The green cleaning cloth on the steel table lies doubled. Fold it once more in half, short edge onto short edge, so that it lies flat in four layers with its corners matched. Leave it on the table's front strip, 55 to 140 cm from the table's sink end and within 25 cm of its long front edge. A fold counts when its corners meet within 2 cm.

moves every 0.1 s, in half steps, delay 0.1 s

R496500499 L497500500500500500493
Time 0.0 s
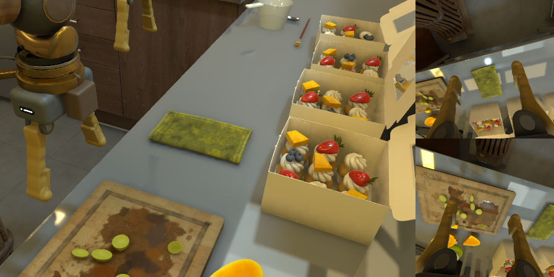C537 R461585342500600500535500594100e410512287 L470577431500600499535501594100e413473407

R496498502 L505504494500510500500
L522510482500528500486
L542522465500552500500
L562532451500572500488
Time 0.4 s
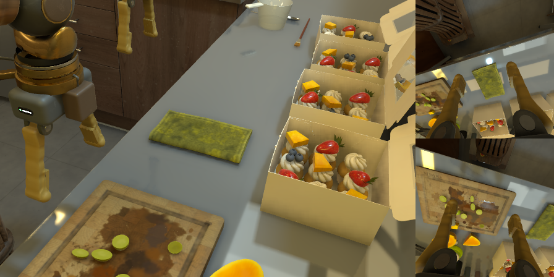C537 R461585342500600500535500594100e410512287 L471578429499600500542501591082e414473408

L574542440499586499500
L578548436499592499487e600554505
L578552436499594499500
L575556436500596497489
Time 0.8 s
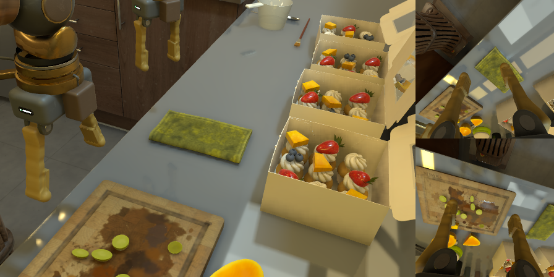C537 R461584342500600500535500594100e410512287 L483584420499600500578501563059e423476411

L574562437500596497500
L571570440499596499500
L565574448499592499500
L555574456499586499500
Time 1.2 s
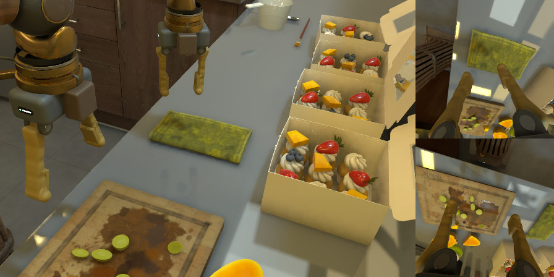C537 R461585342500600500535500594100e410511287 L496596409499600500600501510050e439487412

L542568465499574499500
L530558476499560499500
L516540485500542497500
L507522495
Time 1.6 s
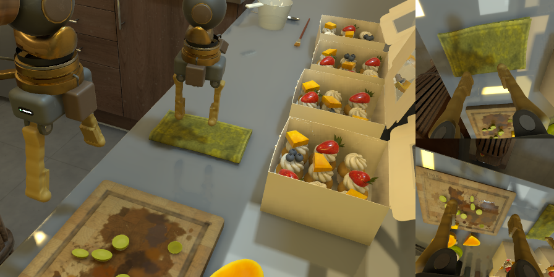C537 R461585342500600500535500594100e410511287 L502605404499600500597501476050e446494414

Le522536487
L497502500499502499500
hold
hold
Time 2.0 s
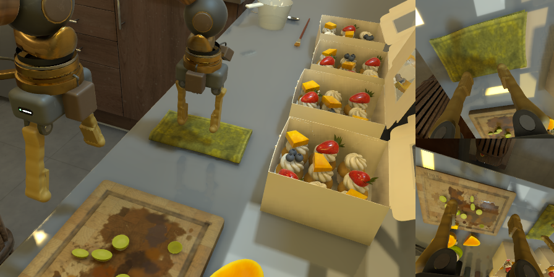C537 R461585342500600500535500594100e410512287 L503607404500600500595500469050e447496414

L496502502
L497520503
L496540504
L497550503
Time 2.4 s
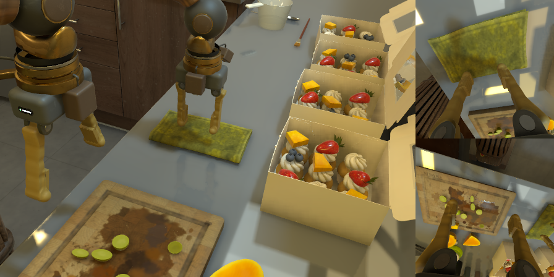C537 R461584342500600500535500594100e410512287 L503609404500600500595500470050e448497414

L497546503
L496536502
L496526502
L496516502
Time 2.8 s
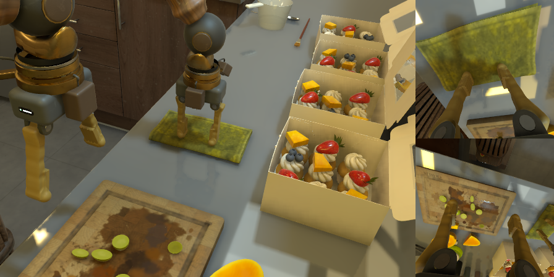C537 R461584342500600500535500594100e410512287 L503617404499600500595501470050e451502413

hold
hold
hold
L496504502
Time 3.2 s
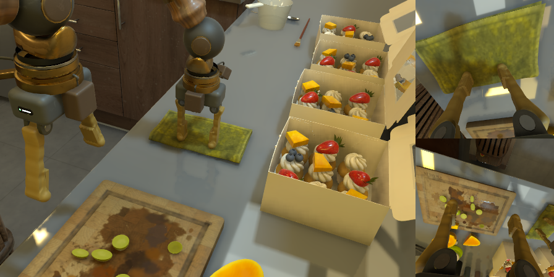C537 R461584342500600500535500594100e410512287 L503617404500600500595500470050e452503413

L496506502
hold
hold
L496502502500500500490
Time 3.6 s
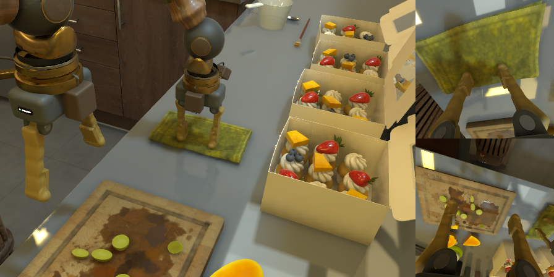C537 R461584342500600500535500594100e410512287 L503618404500600500595500470050e452503413

L496500502500500500490
L496500502500500500490
L496500502500500500490
hold
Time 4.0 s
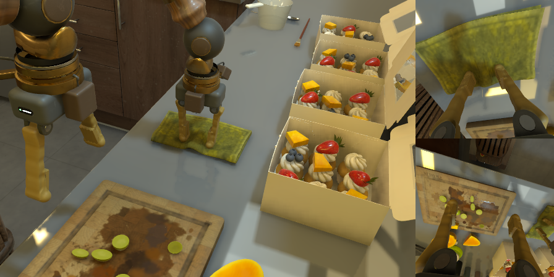C537 R461585342500600500535500594100e410512287 L503618404500600500595500470037e452503413

hold
hold
L496500502500500500493
hold
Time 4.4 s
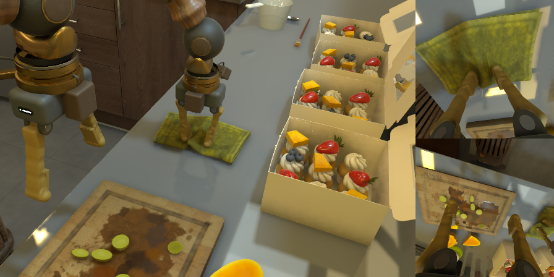C537 R461584342500600500535500594100e410512287 L503618404500600500595500470028e452503413

hold
hold
L496500502500500500490
L496500502500500500490
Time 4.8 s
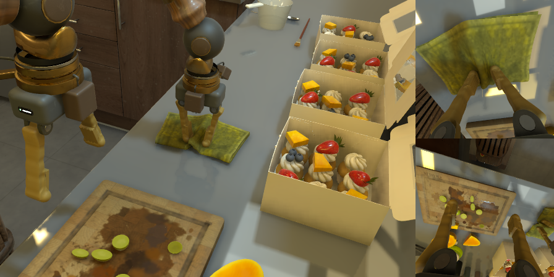C537 R461584342500600500535500594100e410512287 L503618404500600500595500470015e452503414

hold
hold
L496500502500500500494
hold
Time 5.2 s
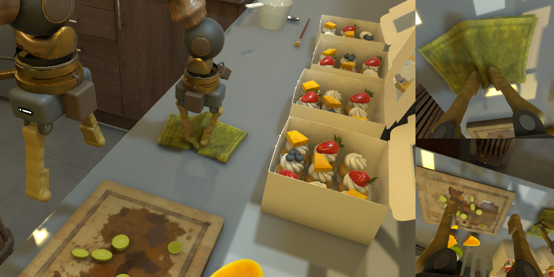C537 R461584342500600500535500594100e410512287 L503618404500600500595500470012e452503414

hold
hold
L496500502500500500495
L496500502500500500495
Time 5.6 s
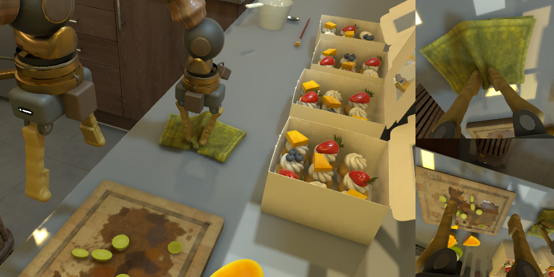C537 R461584342500600500535500594100e410512287 L503618404500600500595500470008e452503413

hold
hold
L499498501
L499496501
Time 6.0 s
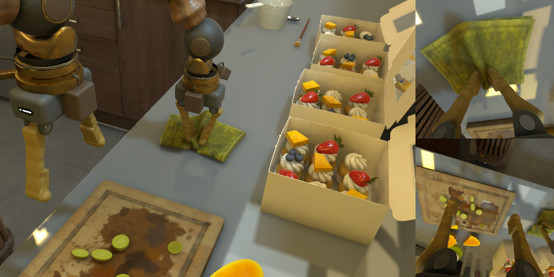C537 R461584342500600500535500594100e410512287 L503618404500600500595500470008e452503413

L499490501
L503470500500500494500
L510446498501500487500
L522422493503500473500
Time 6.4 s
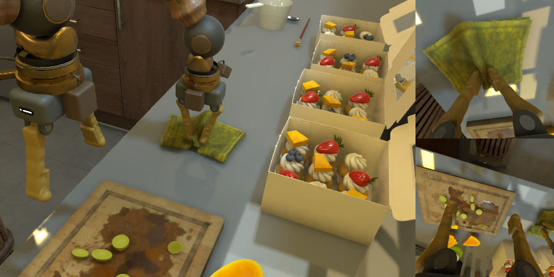C537 R461585342500600500535500594100e410512287 L503616404501600500595499470008e451502414

L532408488503500460500
L539406486504502453500
L539412486505504449500
L535428488505506449500
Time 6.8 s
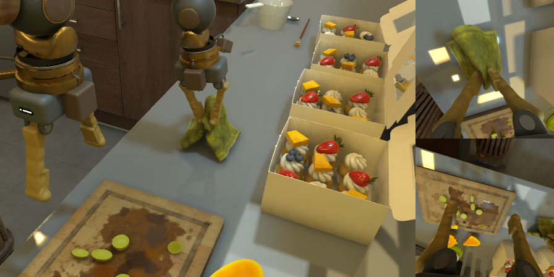C537 R461584342500600500535500594100e410512287 L510601402524597502592478469007e441490410

L526448491503506452500
L515468495502504464500
L506482500
hold
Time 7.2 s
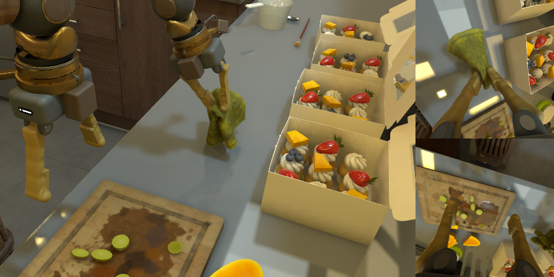C537 R461585342500600500535500594100e410512287 L513594401544590502585459466007e435487405

hold
hold
L496498502499500499500
hold
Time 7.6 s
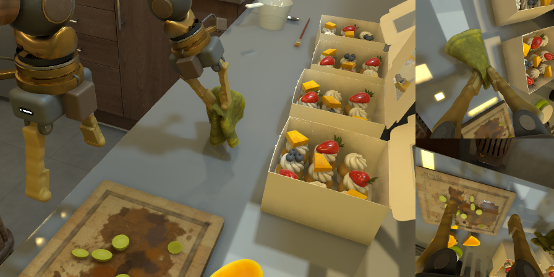C537 R461585342500600500535500594100e410512287 L513594401545589503584458466007e435487405

hold
hold
L499498501
hold
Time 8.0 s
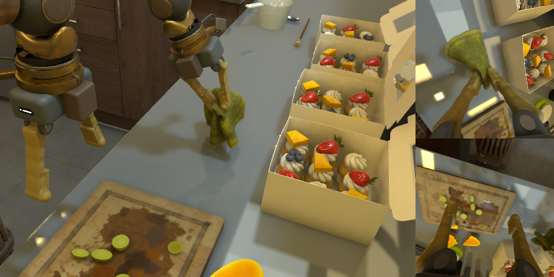C537 R461585342500600500535500594100e410512287 L513594401545589502584458466007e435486405

hold
hold
hold
hold
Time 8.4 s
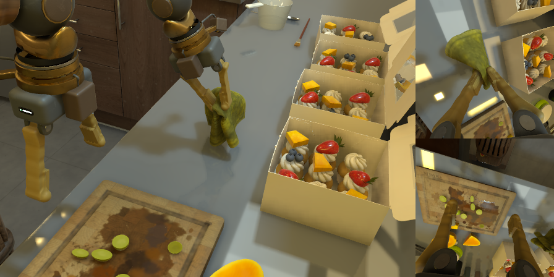C537 R461585342500600500535500594100e410512287 L514594401545589502584458466007e435486405

hold
hold
hold
L496500502496504483500
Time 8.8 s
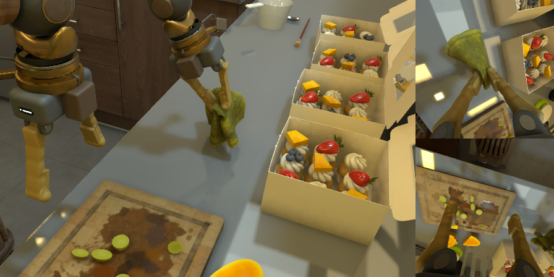C537 R461585342500600500535500594100e410512287 L514594401545589502584458466007e435486405

L496504502491506468500
L492508503486508456500
L488512505484510451500e538526520
L479516506484510451500e547534523
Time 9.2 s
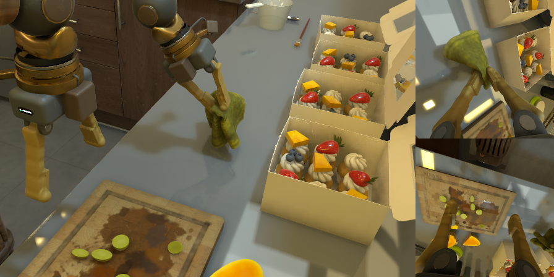C537 R461584342500600500535500594100e410512287 L513595401561579495573441466007e436486407

L468520509484510451500e557546521
L454526516485508457500e561554516
L440530519484506464500e563560516
L429536523483504477500e560560523
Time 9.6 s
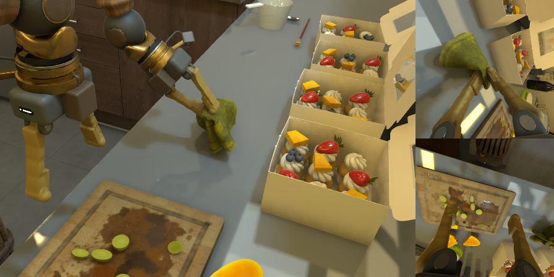C537 R461584342500600500535500594100e410512287 L507600403577562486556423469007e442491411

L422540525482502490500e556556531
L422544525480500498500
L423546523479500503500
L429546523480500504500
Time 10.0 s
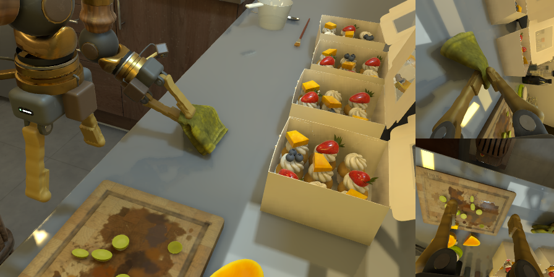C537 R461584342500600500535500594100e410512287 L497605406579558481553419475007e448496416

L436544521483500504500
L447536517487500502500
L460530512
hold
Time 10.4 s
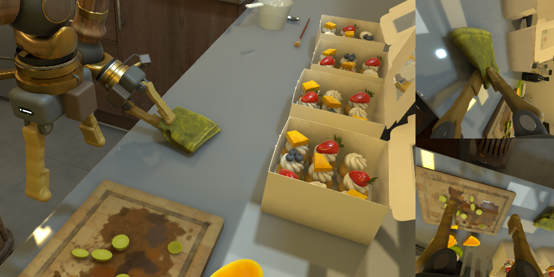C537 R461584342500600500535500594100e410512287 L487613409578557476555418482007e456507422

hold
L493502502
L496500502
hold
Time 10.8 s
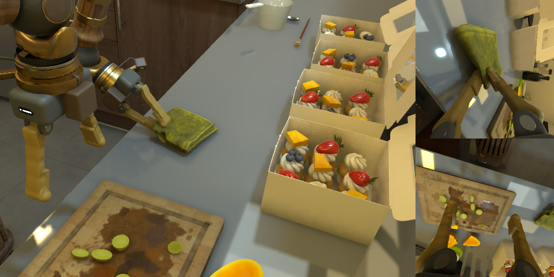C537 R461585342500600500535500594100e410512287 L486614409578557475554418483007e457509422

hold
hold
hold
L495500503
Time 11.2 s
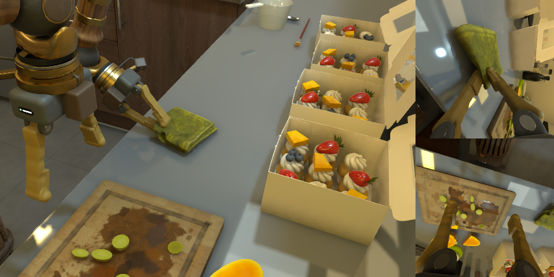C537 R461585342500600500535500594100e410512287 L486614409578557475555418483007e457509422

hold
hold
hold
hold
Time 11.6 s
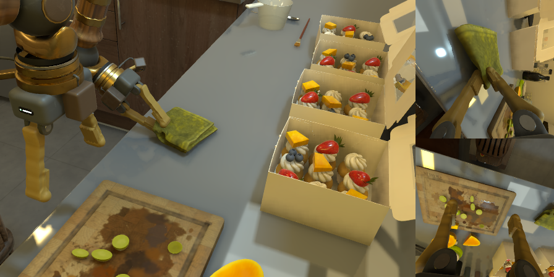C537 R461585342500600500535500594100e410512287 L486614410578557475554418483007e457509422

hold
hold
hold
L492490503500500500513
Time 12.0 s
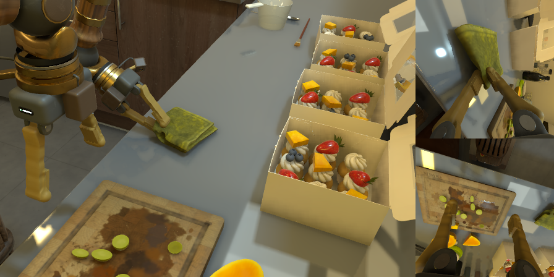C537 R461585342500600500535500594100e410512287 L485614410578557475555418483007e457509422

L486480504500500503528e488476505
L478468507505500515500e465438506
L471460509510500531516
L476452509514500542500
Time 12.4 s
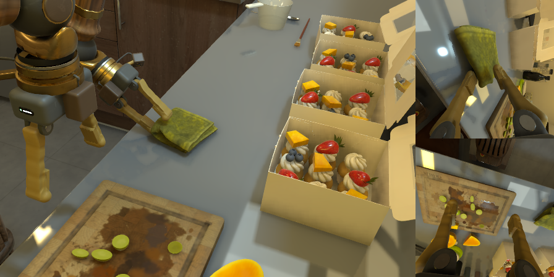C537 R461585342500600500535500594100e410512287 L483610410574563476560422481040e453501423

L489448504516500549495
L511454491514500550500
L534466477516500551491
L553486464516500551500
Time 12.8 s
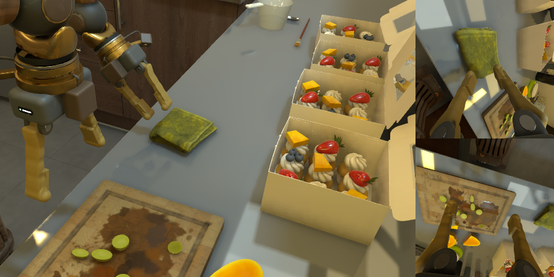C537 R461584342500600500535500594100e410512287 L484603409556581482577442476030e437483424

L562504456517500553500
L557524460517500553500
L543540469516500551500
L527554481517500550500
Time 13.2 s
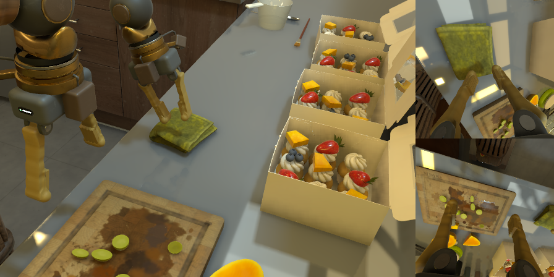C537 R461585342500600500535500594100e410512287 L494606403531595490590468471030e439486420

L514560491516500549500
L505556497514500544500
L500546500511500539500
L497528503509500526500
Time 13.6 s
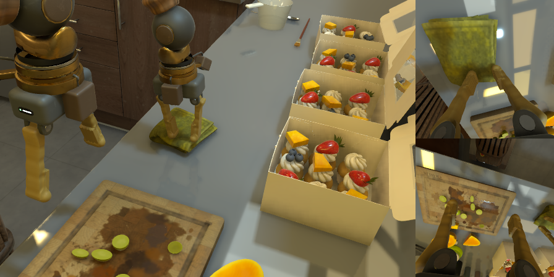C537 R461585342500600500535500594100e410512287 L497615401506600498595494470030e448496418

hold
hold
hold
L496502502
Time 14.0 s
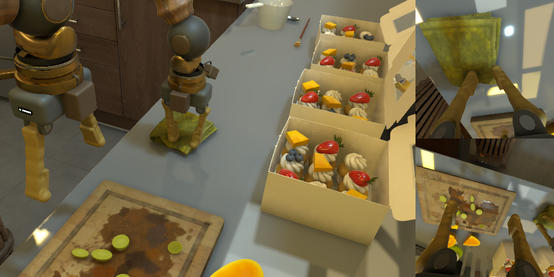C537 R461584342500600500535500594100e410512287 L497616401499600500595501470030e450499418

hold
L496498502
L496482502
L497460503499500499520e499500492
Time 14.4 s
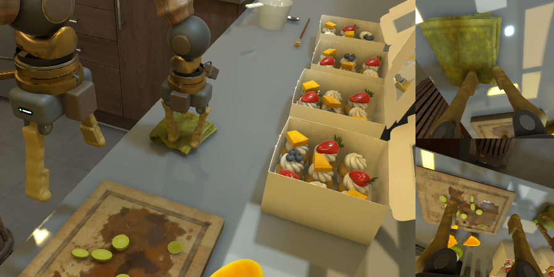C537 R461585342500600500535500594100e410512287 L496616401499600500595501470030e450499418

L500432506e489484498
L504406511500500500540e481472507
L510392522500500500540
L518384534500500500537
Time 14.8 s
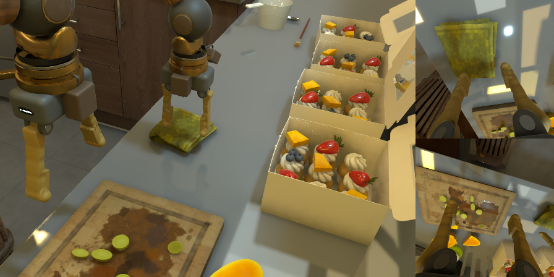C537 R461585342500600500535500594100e410512287 L497604402500600500595500470083e445491420

L529382549
L535388557
L528418546
L516454530
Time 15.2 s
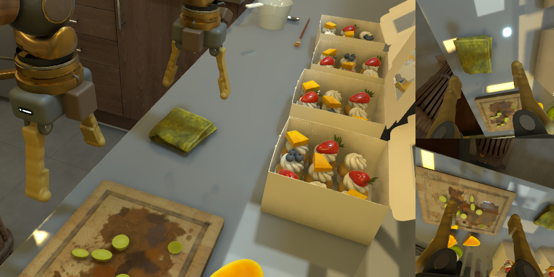C537 R461584342500600500535500594100e410512287 L503587410500600499595500470100e440485428

hold
L499494504
hold
hold
L500532497505508510478
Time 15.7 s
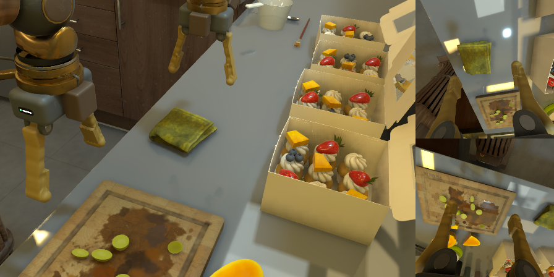C537 R461585342500600500535500594100e410512287 L504584411500600500595500470100e439484429

L502564491510514519460
L505594488513522528460
L506606490515524529460
L504608490513526530469
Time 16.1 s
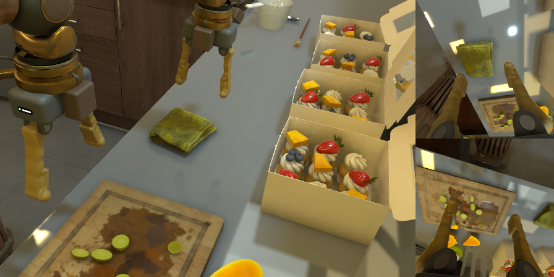C537 R461584342500600500535500594100e410512287 L504592410492600504593509464065e445491426

R496498502 L502604491512524529500
L501590493508518521500
L498572496
L496552499
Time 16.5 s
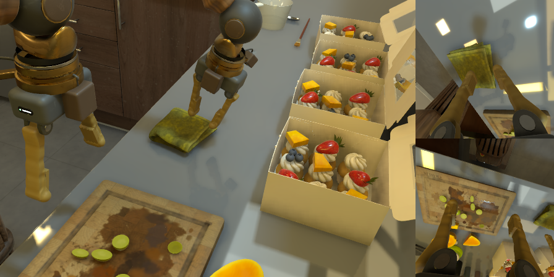C537 R461585342500600500535500594100e410512287 L506610408476596513584527453034e458511420

L493538502
L496528502
L497522503
L496514502
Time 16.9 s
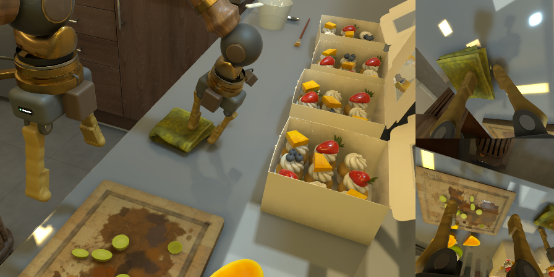C537 R461585342500600500535500594100e410512287 L506617408475596514583528453034e459515419

hold
hold
hold
L493500502500500497496
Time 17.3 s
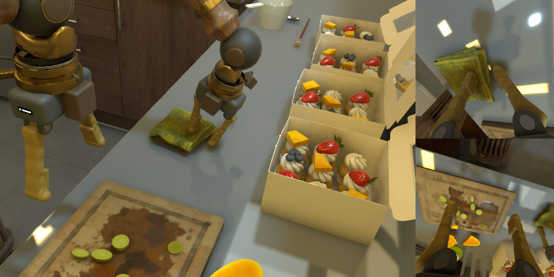C537 R461584342500600500535500594100e410512287 L506618408476596513584528453034e459515419

L492496503497500495492
L490492505495500490500
L490492505494500489495
L492492506493500486500
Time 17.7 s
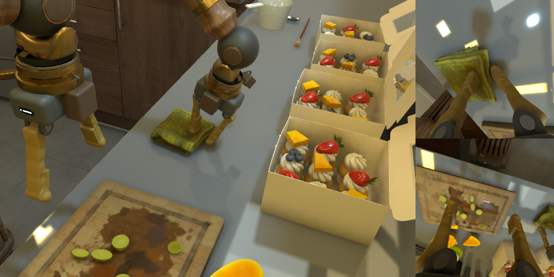C537 R461585342500600500535500594100e410512287 L505617409479597512584524452023e458512420

L493494505492500485496
L492492506490500484500
L490492505490500484495
L490492505490500484500
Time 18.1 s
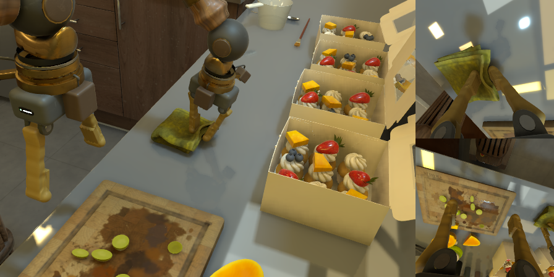C537 R461585342500600500535500594100e410512287 L505616409486599508586516451014e456507423

L490494505493500486495
L489496506495500490500e505510494
L489496506
L489496504
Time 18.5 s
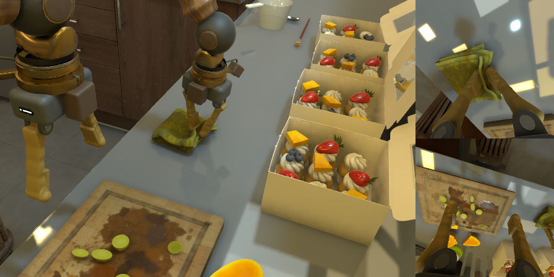C537 R461584342500600500535500594100e410512287 L504616410493600504587508451007e454503424

L492496503
hold
L495496503
L495488503503500505500
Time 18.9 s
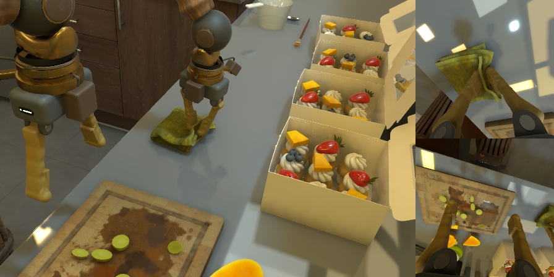C537 R461585342500600500535500594100e410512287 L503615410494600504587507451007e454502424

L492478503505500510500
L490470505508500515500
L488466505508500515500
L490472505506500511500
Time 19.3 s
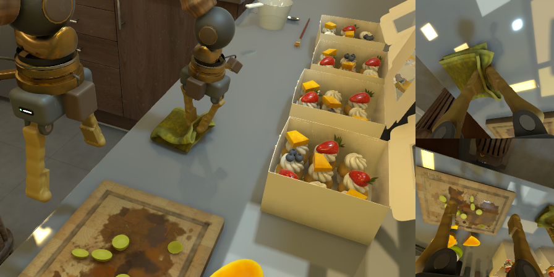C537 R461585342500600500535500594100e410512287 L502613411490599506586512451007e454502424

hold
hold
L496498502501500501500
hold
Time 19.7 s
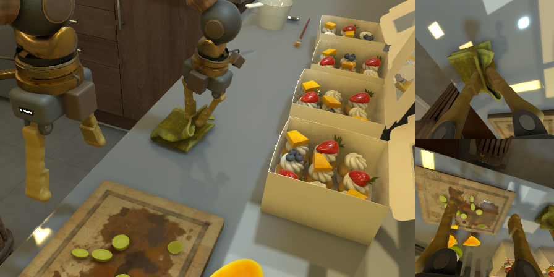C537 R461585342500600500535500594100e410512287 L502610411485599508586517451007e453502423

hold
L496498502
hold
hold
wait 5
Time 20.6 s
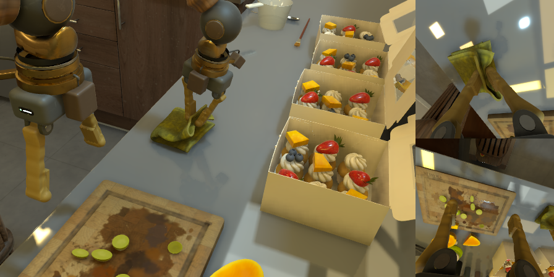C537 R461585342500600500535500594100e410512287 L501610411484598509586518451007e453502423

hold
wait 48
L485478511501494501500
L471460520502490504500
L461448529502486504500
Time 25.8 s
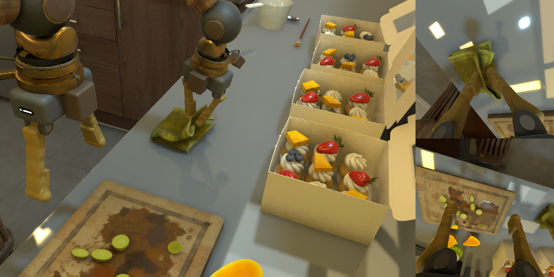C537 R461585342500600500535500594100e410512287 L501609411484598509586518453007e452500423

L457448531503486505500
L461460527503488505500
L467472519503494505500
L477484511
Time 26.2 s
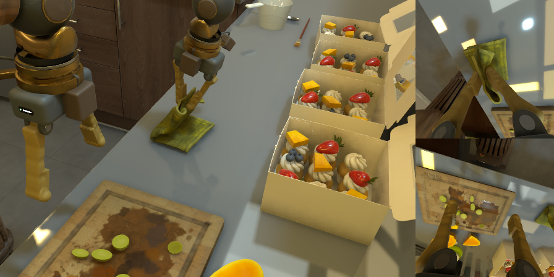C537 R461584342500600500535500594100e410512287 L496602415481598509589521458007e448494426

hold
L492496503
L496498502501500501500
hold
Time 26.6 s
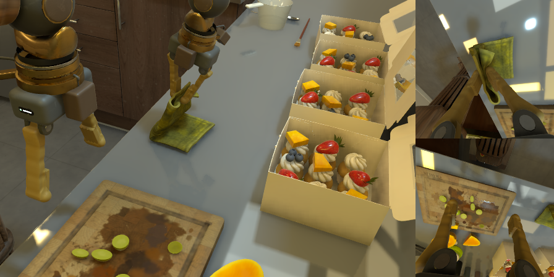C537 R461585342500600500535500594100e410512287 L493600417480597509589522460007e447493426

hold
L497510500502500504500
L501522499502500507500
L507534495503500508500
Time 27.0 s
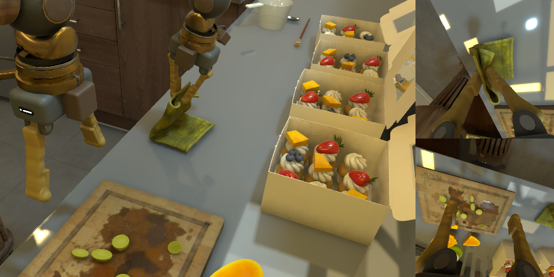C537 R461584342500600500535500594100e410512287 L493601417478597510588524460007e448494426

L515540492
L518540492
L519540490500500497500
L519536490497500495500
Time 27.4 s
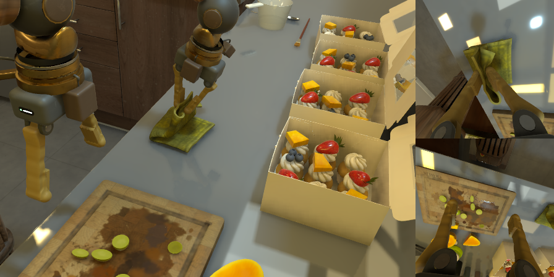C537 R461585342500600500535500594100e410512287 L495606415475596511588527460007e452499424

L518534492495500490500
L517530493493500486500
L515524495492500482500
L508516497493500483500
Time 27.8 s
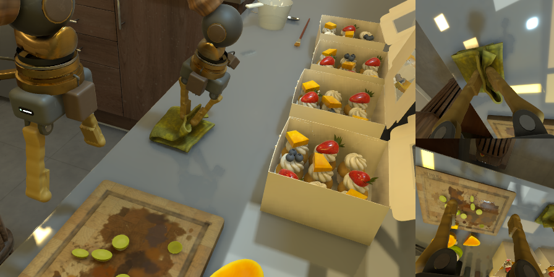C537 R461585342500600500535500594100e410512287 L499613414480598509589522459007e455504424

hold
hold
hold
hold
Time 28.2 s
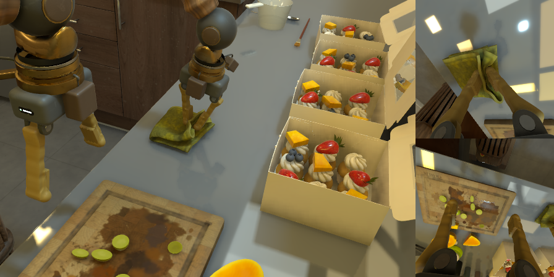C537 R461585342500600500535500594100e410512287 L500614413486599506590516459007e454503424

L501500499498500493507
L507502495493500486521
L512502495490500481500
L514498493490500478518
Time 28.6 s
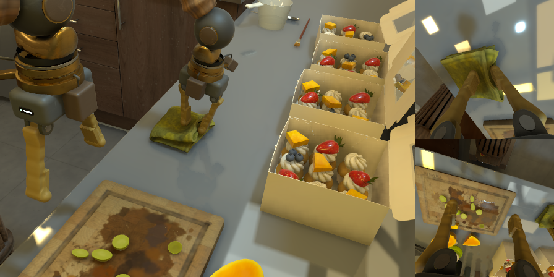C537 R461585342500600500535500594100e410512287 L502615413491599504591510459028e454502425

L517496493492500479500
L515496492493500483508
L511496494495500488500
L508494497497500492500
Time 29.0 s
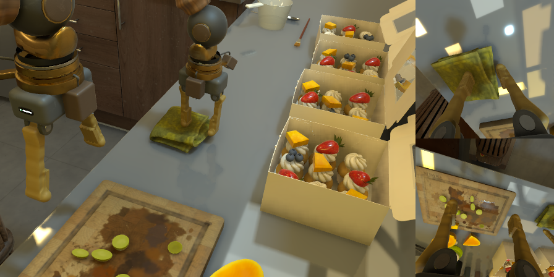C537 R461585342500600500535500594100e410512287 L504615412500600500591500459046e453501426

L503482500
L496468499500500500494
L484450494502500504500
L474442487
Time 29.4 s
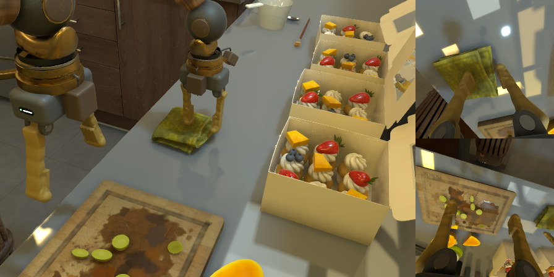C537 R461585342500600500535500594100e410512287 L505611411501600499591498459040e451498427

L477450487502500504500
L483470493
hold
hold
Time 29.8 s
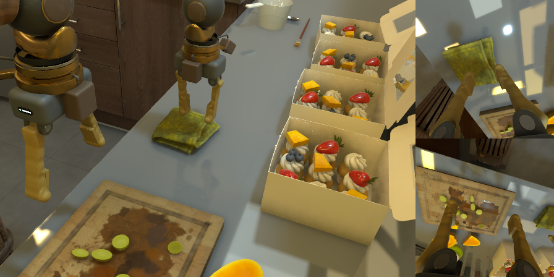C537 R461584342500600500535500594100e410512287 L502605409500600500591500459040e448494426

hold
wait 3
L505508518499498499496
L515518535500496497491
L524528548500494497500
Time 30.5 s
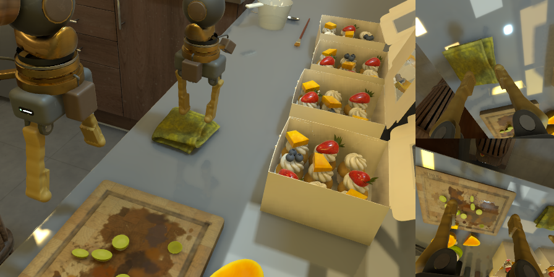C537 R461585342500600500535500594100e410512287 L503605410500600500591500459033e449495428

L524532551500494497500
L518536537
L507538522
L502534510
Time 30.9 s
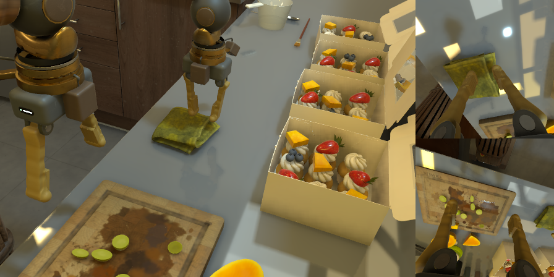C537 R461585342500600500535500594100e410512287 L506610416501600500592499462031e451498431

L499528504
L496518502
hold
hold
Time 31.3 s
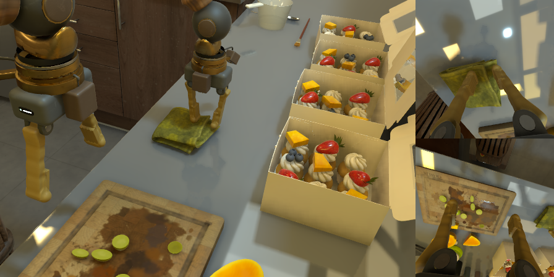C537 R461585342500600500535500594100e410512287 L507615418501600500592499462031e454502431

hold
hold
L495500503500500500493
L492498503500500500490
L488498505499500499490e512522487
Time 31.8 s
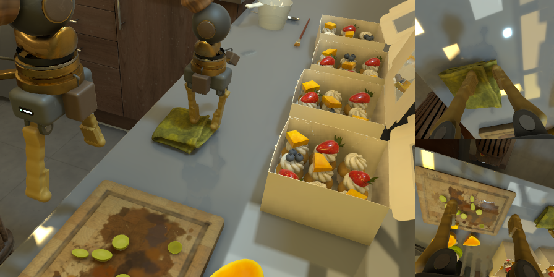C537 R461585342500600500535500594100e410512287 L507616418501600500592499462024e454502431

L488498505499500499490e512522487
L488498505e512522487
L488498505500500500494e514522491
L486498507501500501494e514524491
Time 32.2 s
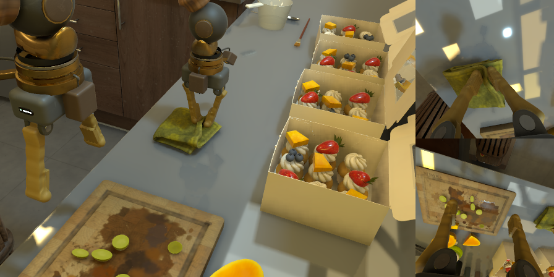C537 R461585342500600500535500594100e410512287 L505616418501600499592498462011e453501430

L488498505503500503500
L490498505
hold
hold
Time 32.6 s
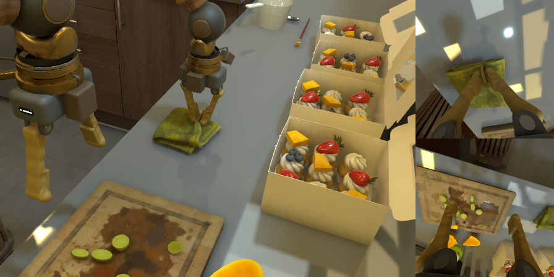C537 R461585342500600500535500594100e410512287 L504616419500600500592500462003e453500430

hold
L496498502
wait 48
L496496502499500501500
L497490500502500507500
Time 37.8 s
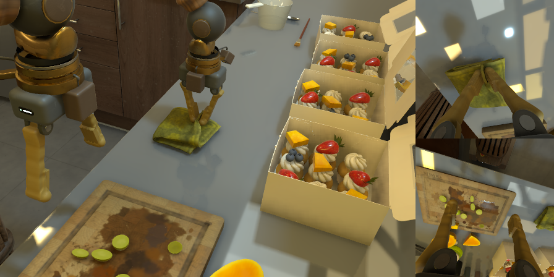C537 R461585342500600500535500594100e410512287 L504616419500600500592500462003e453500430

L500482500505500515500
L503476500508500521500
L504476498508500521500
L505486497507500514500
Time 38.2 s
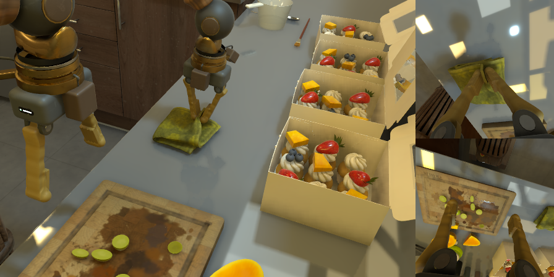C537 R461585342500600500535500594100e410512287 L505613419491600503592510462003e454502429

L505500497502500504500
L505512497498500493500
L504516498495500485500
L500514500
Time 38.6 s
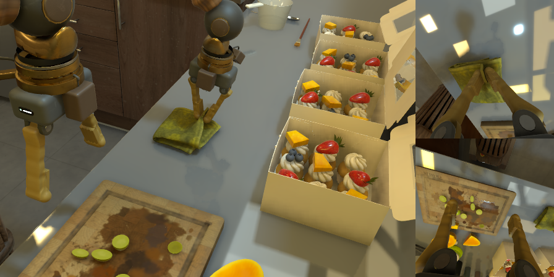C537 R461585342500600500535500594100e410512287 L506613418490599504592511462003e455504428

hold
L497500500498500496500
hold
hold
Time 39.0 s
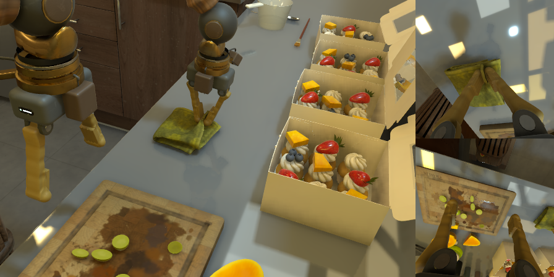C537 R461585342500600500535500594100e410512287 L506615418494600502592506462003e454503429

L496498502
hold
L500496500
L503494500499500499511
L507496498498500493500
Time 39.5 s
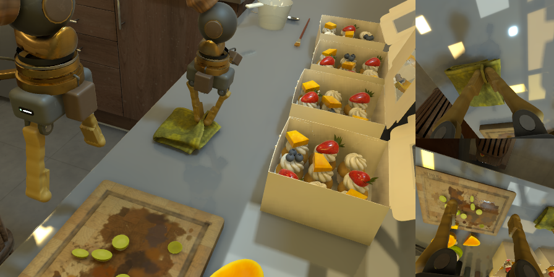C537 R461585342500600500535500594100e410512287 L506614418495600502592506462010e454503429

L508500497496500489516
L510502495495500488500
L511500494495500488512
L512498495496500489500
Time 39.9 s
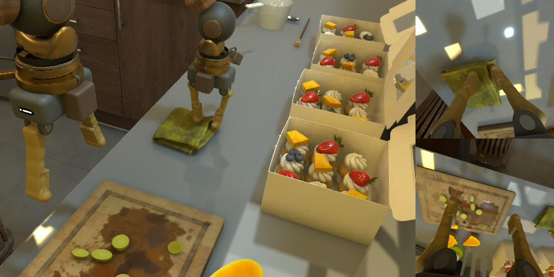C537 R461585342500600500535500594100e410512287 L508615417500600500592499462035e454502430

L511494496497500492500
L504484498498500496500
L497470500500500500497
L483452493502500504500
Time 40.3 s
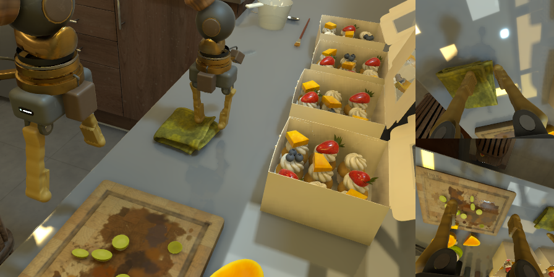C537 R461585342500600500535500594100e410512287 L510613416503600498592496462033e453501430

L471442485503500508500
L472452483
hold
hold
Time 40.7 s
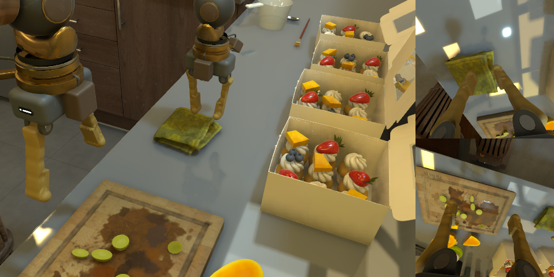C537 R461584342500600500535500594100e410512287 L507606414500600500592500462033e450496429

hold
L496498502
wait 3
L494510519500490500497
L492522533500482500500
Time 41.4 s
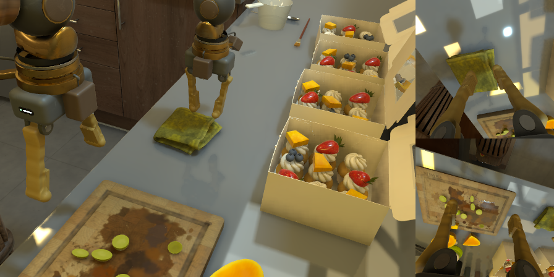C537 R461585342500600500535500594100e410512287 L507605414500600500592500462033e450496429

L491538537500482500500
L493546529
L494546516
L496542507
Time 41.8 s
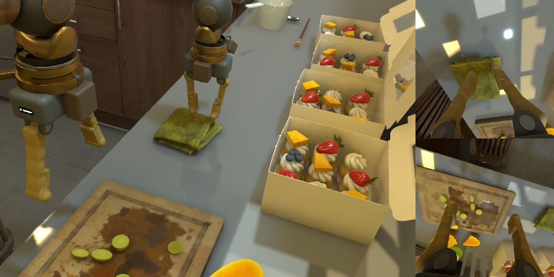C537 R461585342500600500535500594100e410512287 L506611419499600500595500470030e452500431

hold
L496508502
L493480496
L488460487
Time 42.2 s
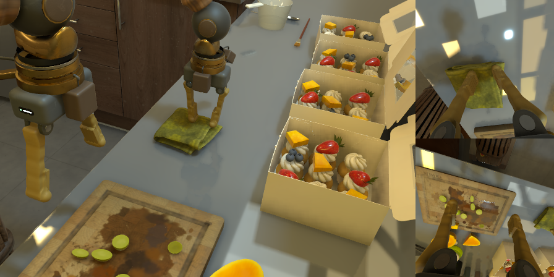C537 R461585342500600500535500594100e410512287 L506615419500600500595500470030e453501431

L478450459
L467454431
L459470408
L456492402
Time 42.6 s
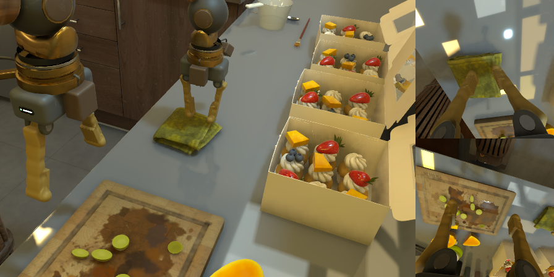C537 R461585342500600500535500594100e410512287 L504609414500600500595500470030e450497428

L463518422
L474536448
L484546475e530554460
L492546491e534556471
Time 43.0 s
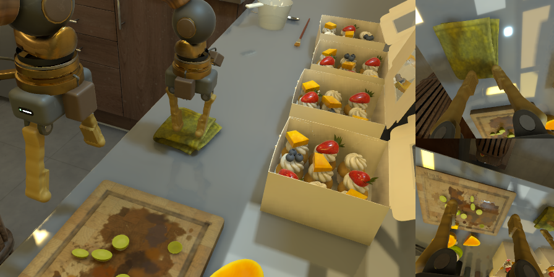C537 R461585342500600500535500594100e410512287 L498611400500600500595500470030e449497417

L494532498e530550478
Le525540487
hold
hold
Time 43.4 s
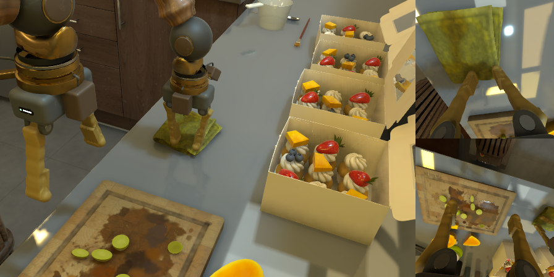C537 R461585342500600500535500594100e410512287 L498616399500600500595500470030e450499416

L497482500
L497460503500500500520
L500428506
L504406514500500500540
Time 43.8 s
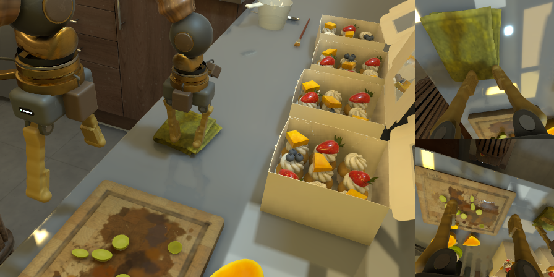C537 R461585342500600500535500594100e410512287 L498612399499600500595500470042e448496416

L513390525500500500540
L521386540500500500539
L533384556
L538390566
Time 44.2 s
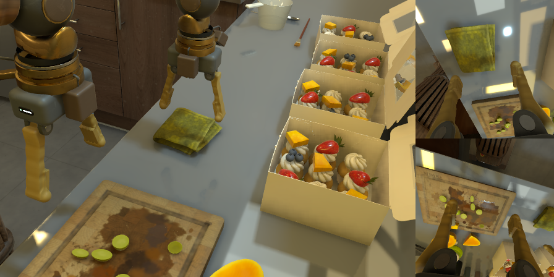C537 R461585342500600500535500594100e410512287 L501595404500600500595500470100e442488423

L530418553
L516452533
hold
hold
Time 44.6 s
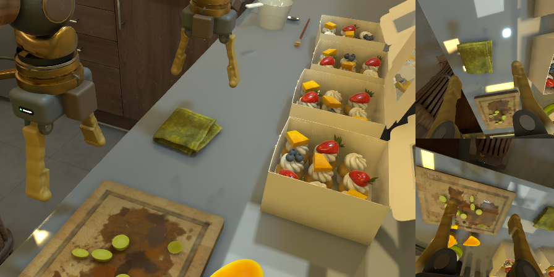C537 R461585342500600500535500594100e410512287 L505585411499600499595500470100e440485428

hold
L496498502
hold
hold
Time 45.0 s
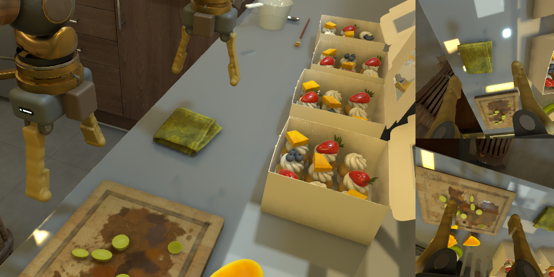C537 R461585342500600500535500594100e410512287 L505584411499600500595500470100e440485428

hold
L494498500
hold
hold
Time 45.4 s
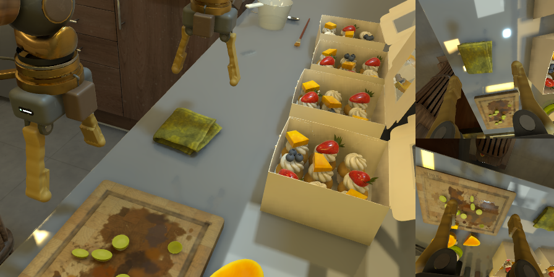C537 R461585342500600500535500594100e410512287 L505584411499600500595500470100e440485428

hold
hold
hold
hold
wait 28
done
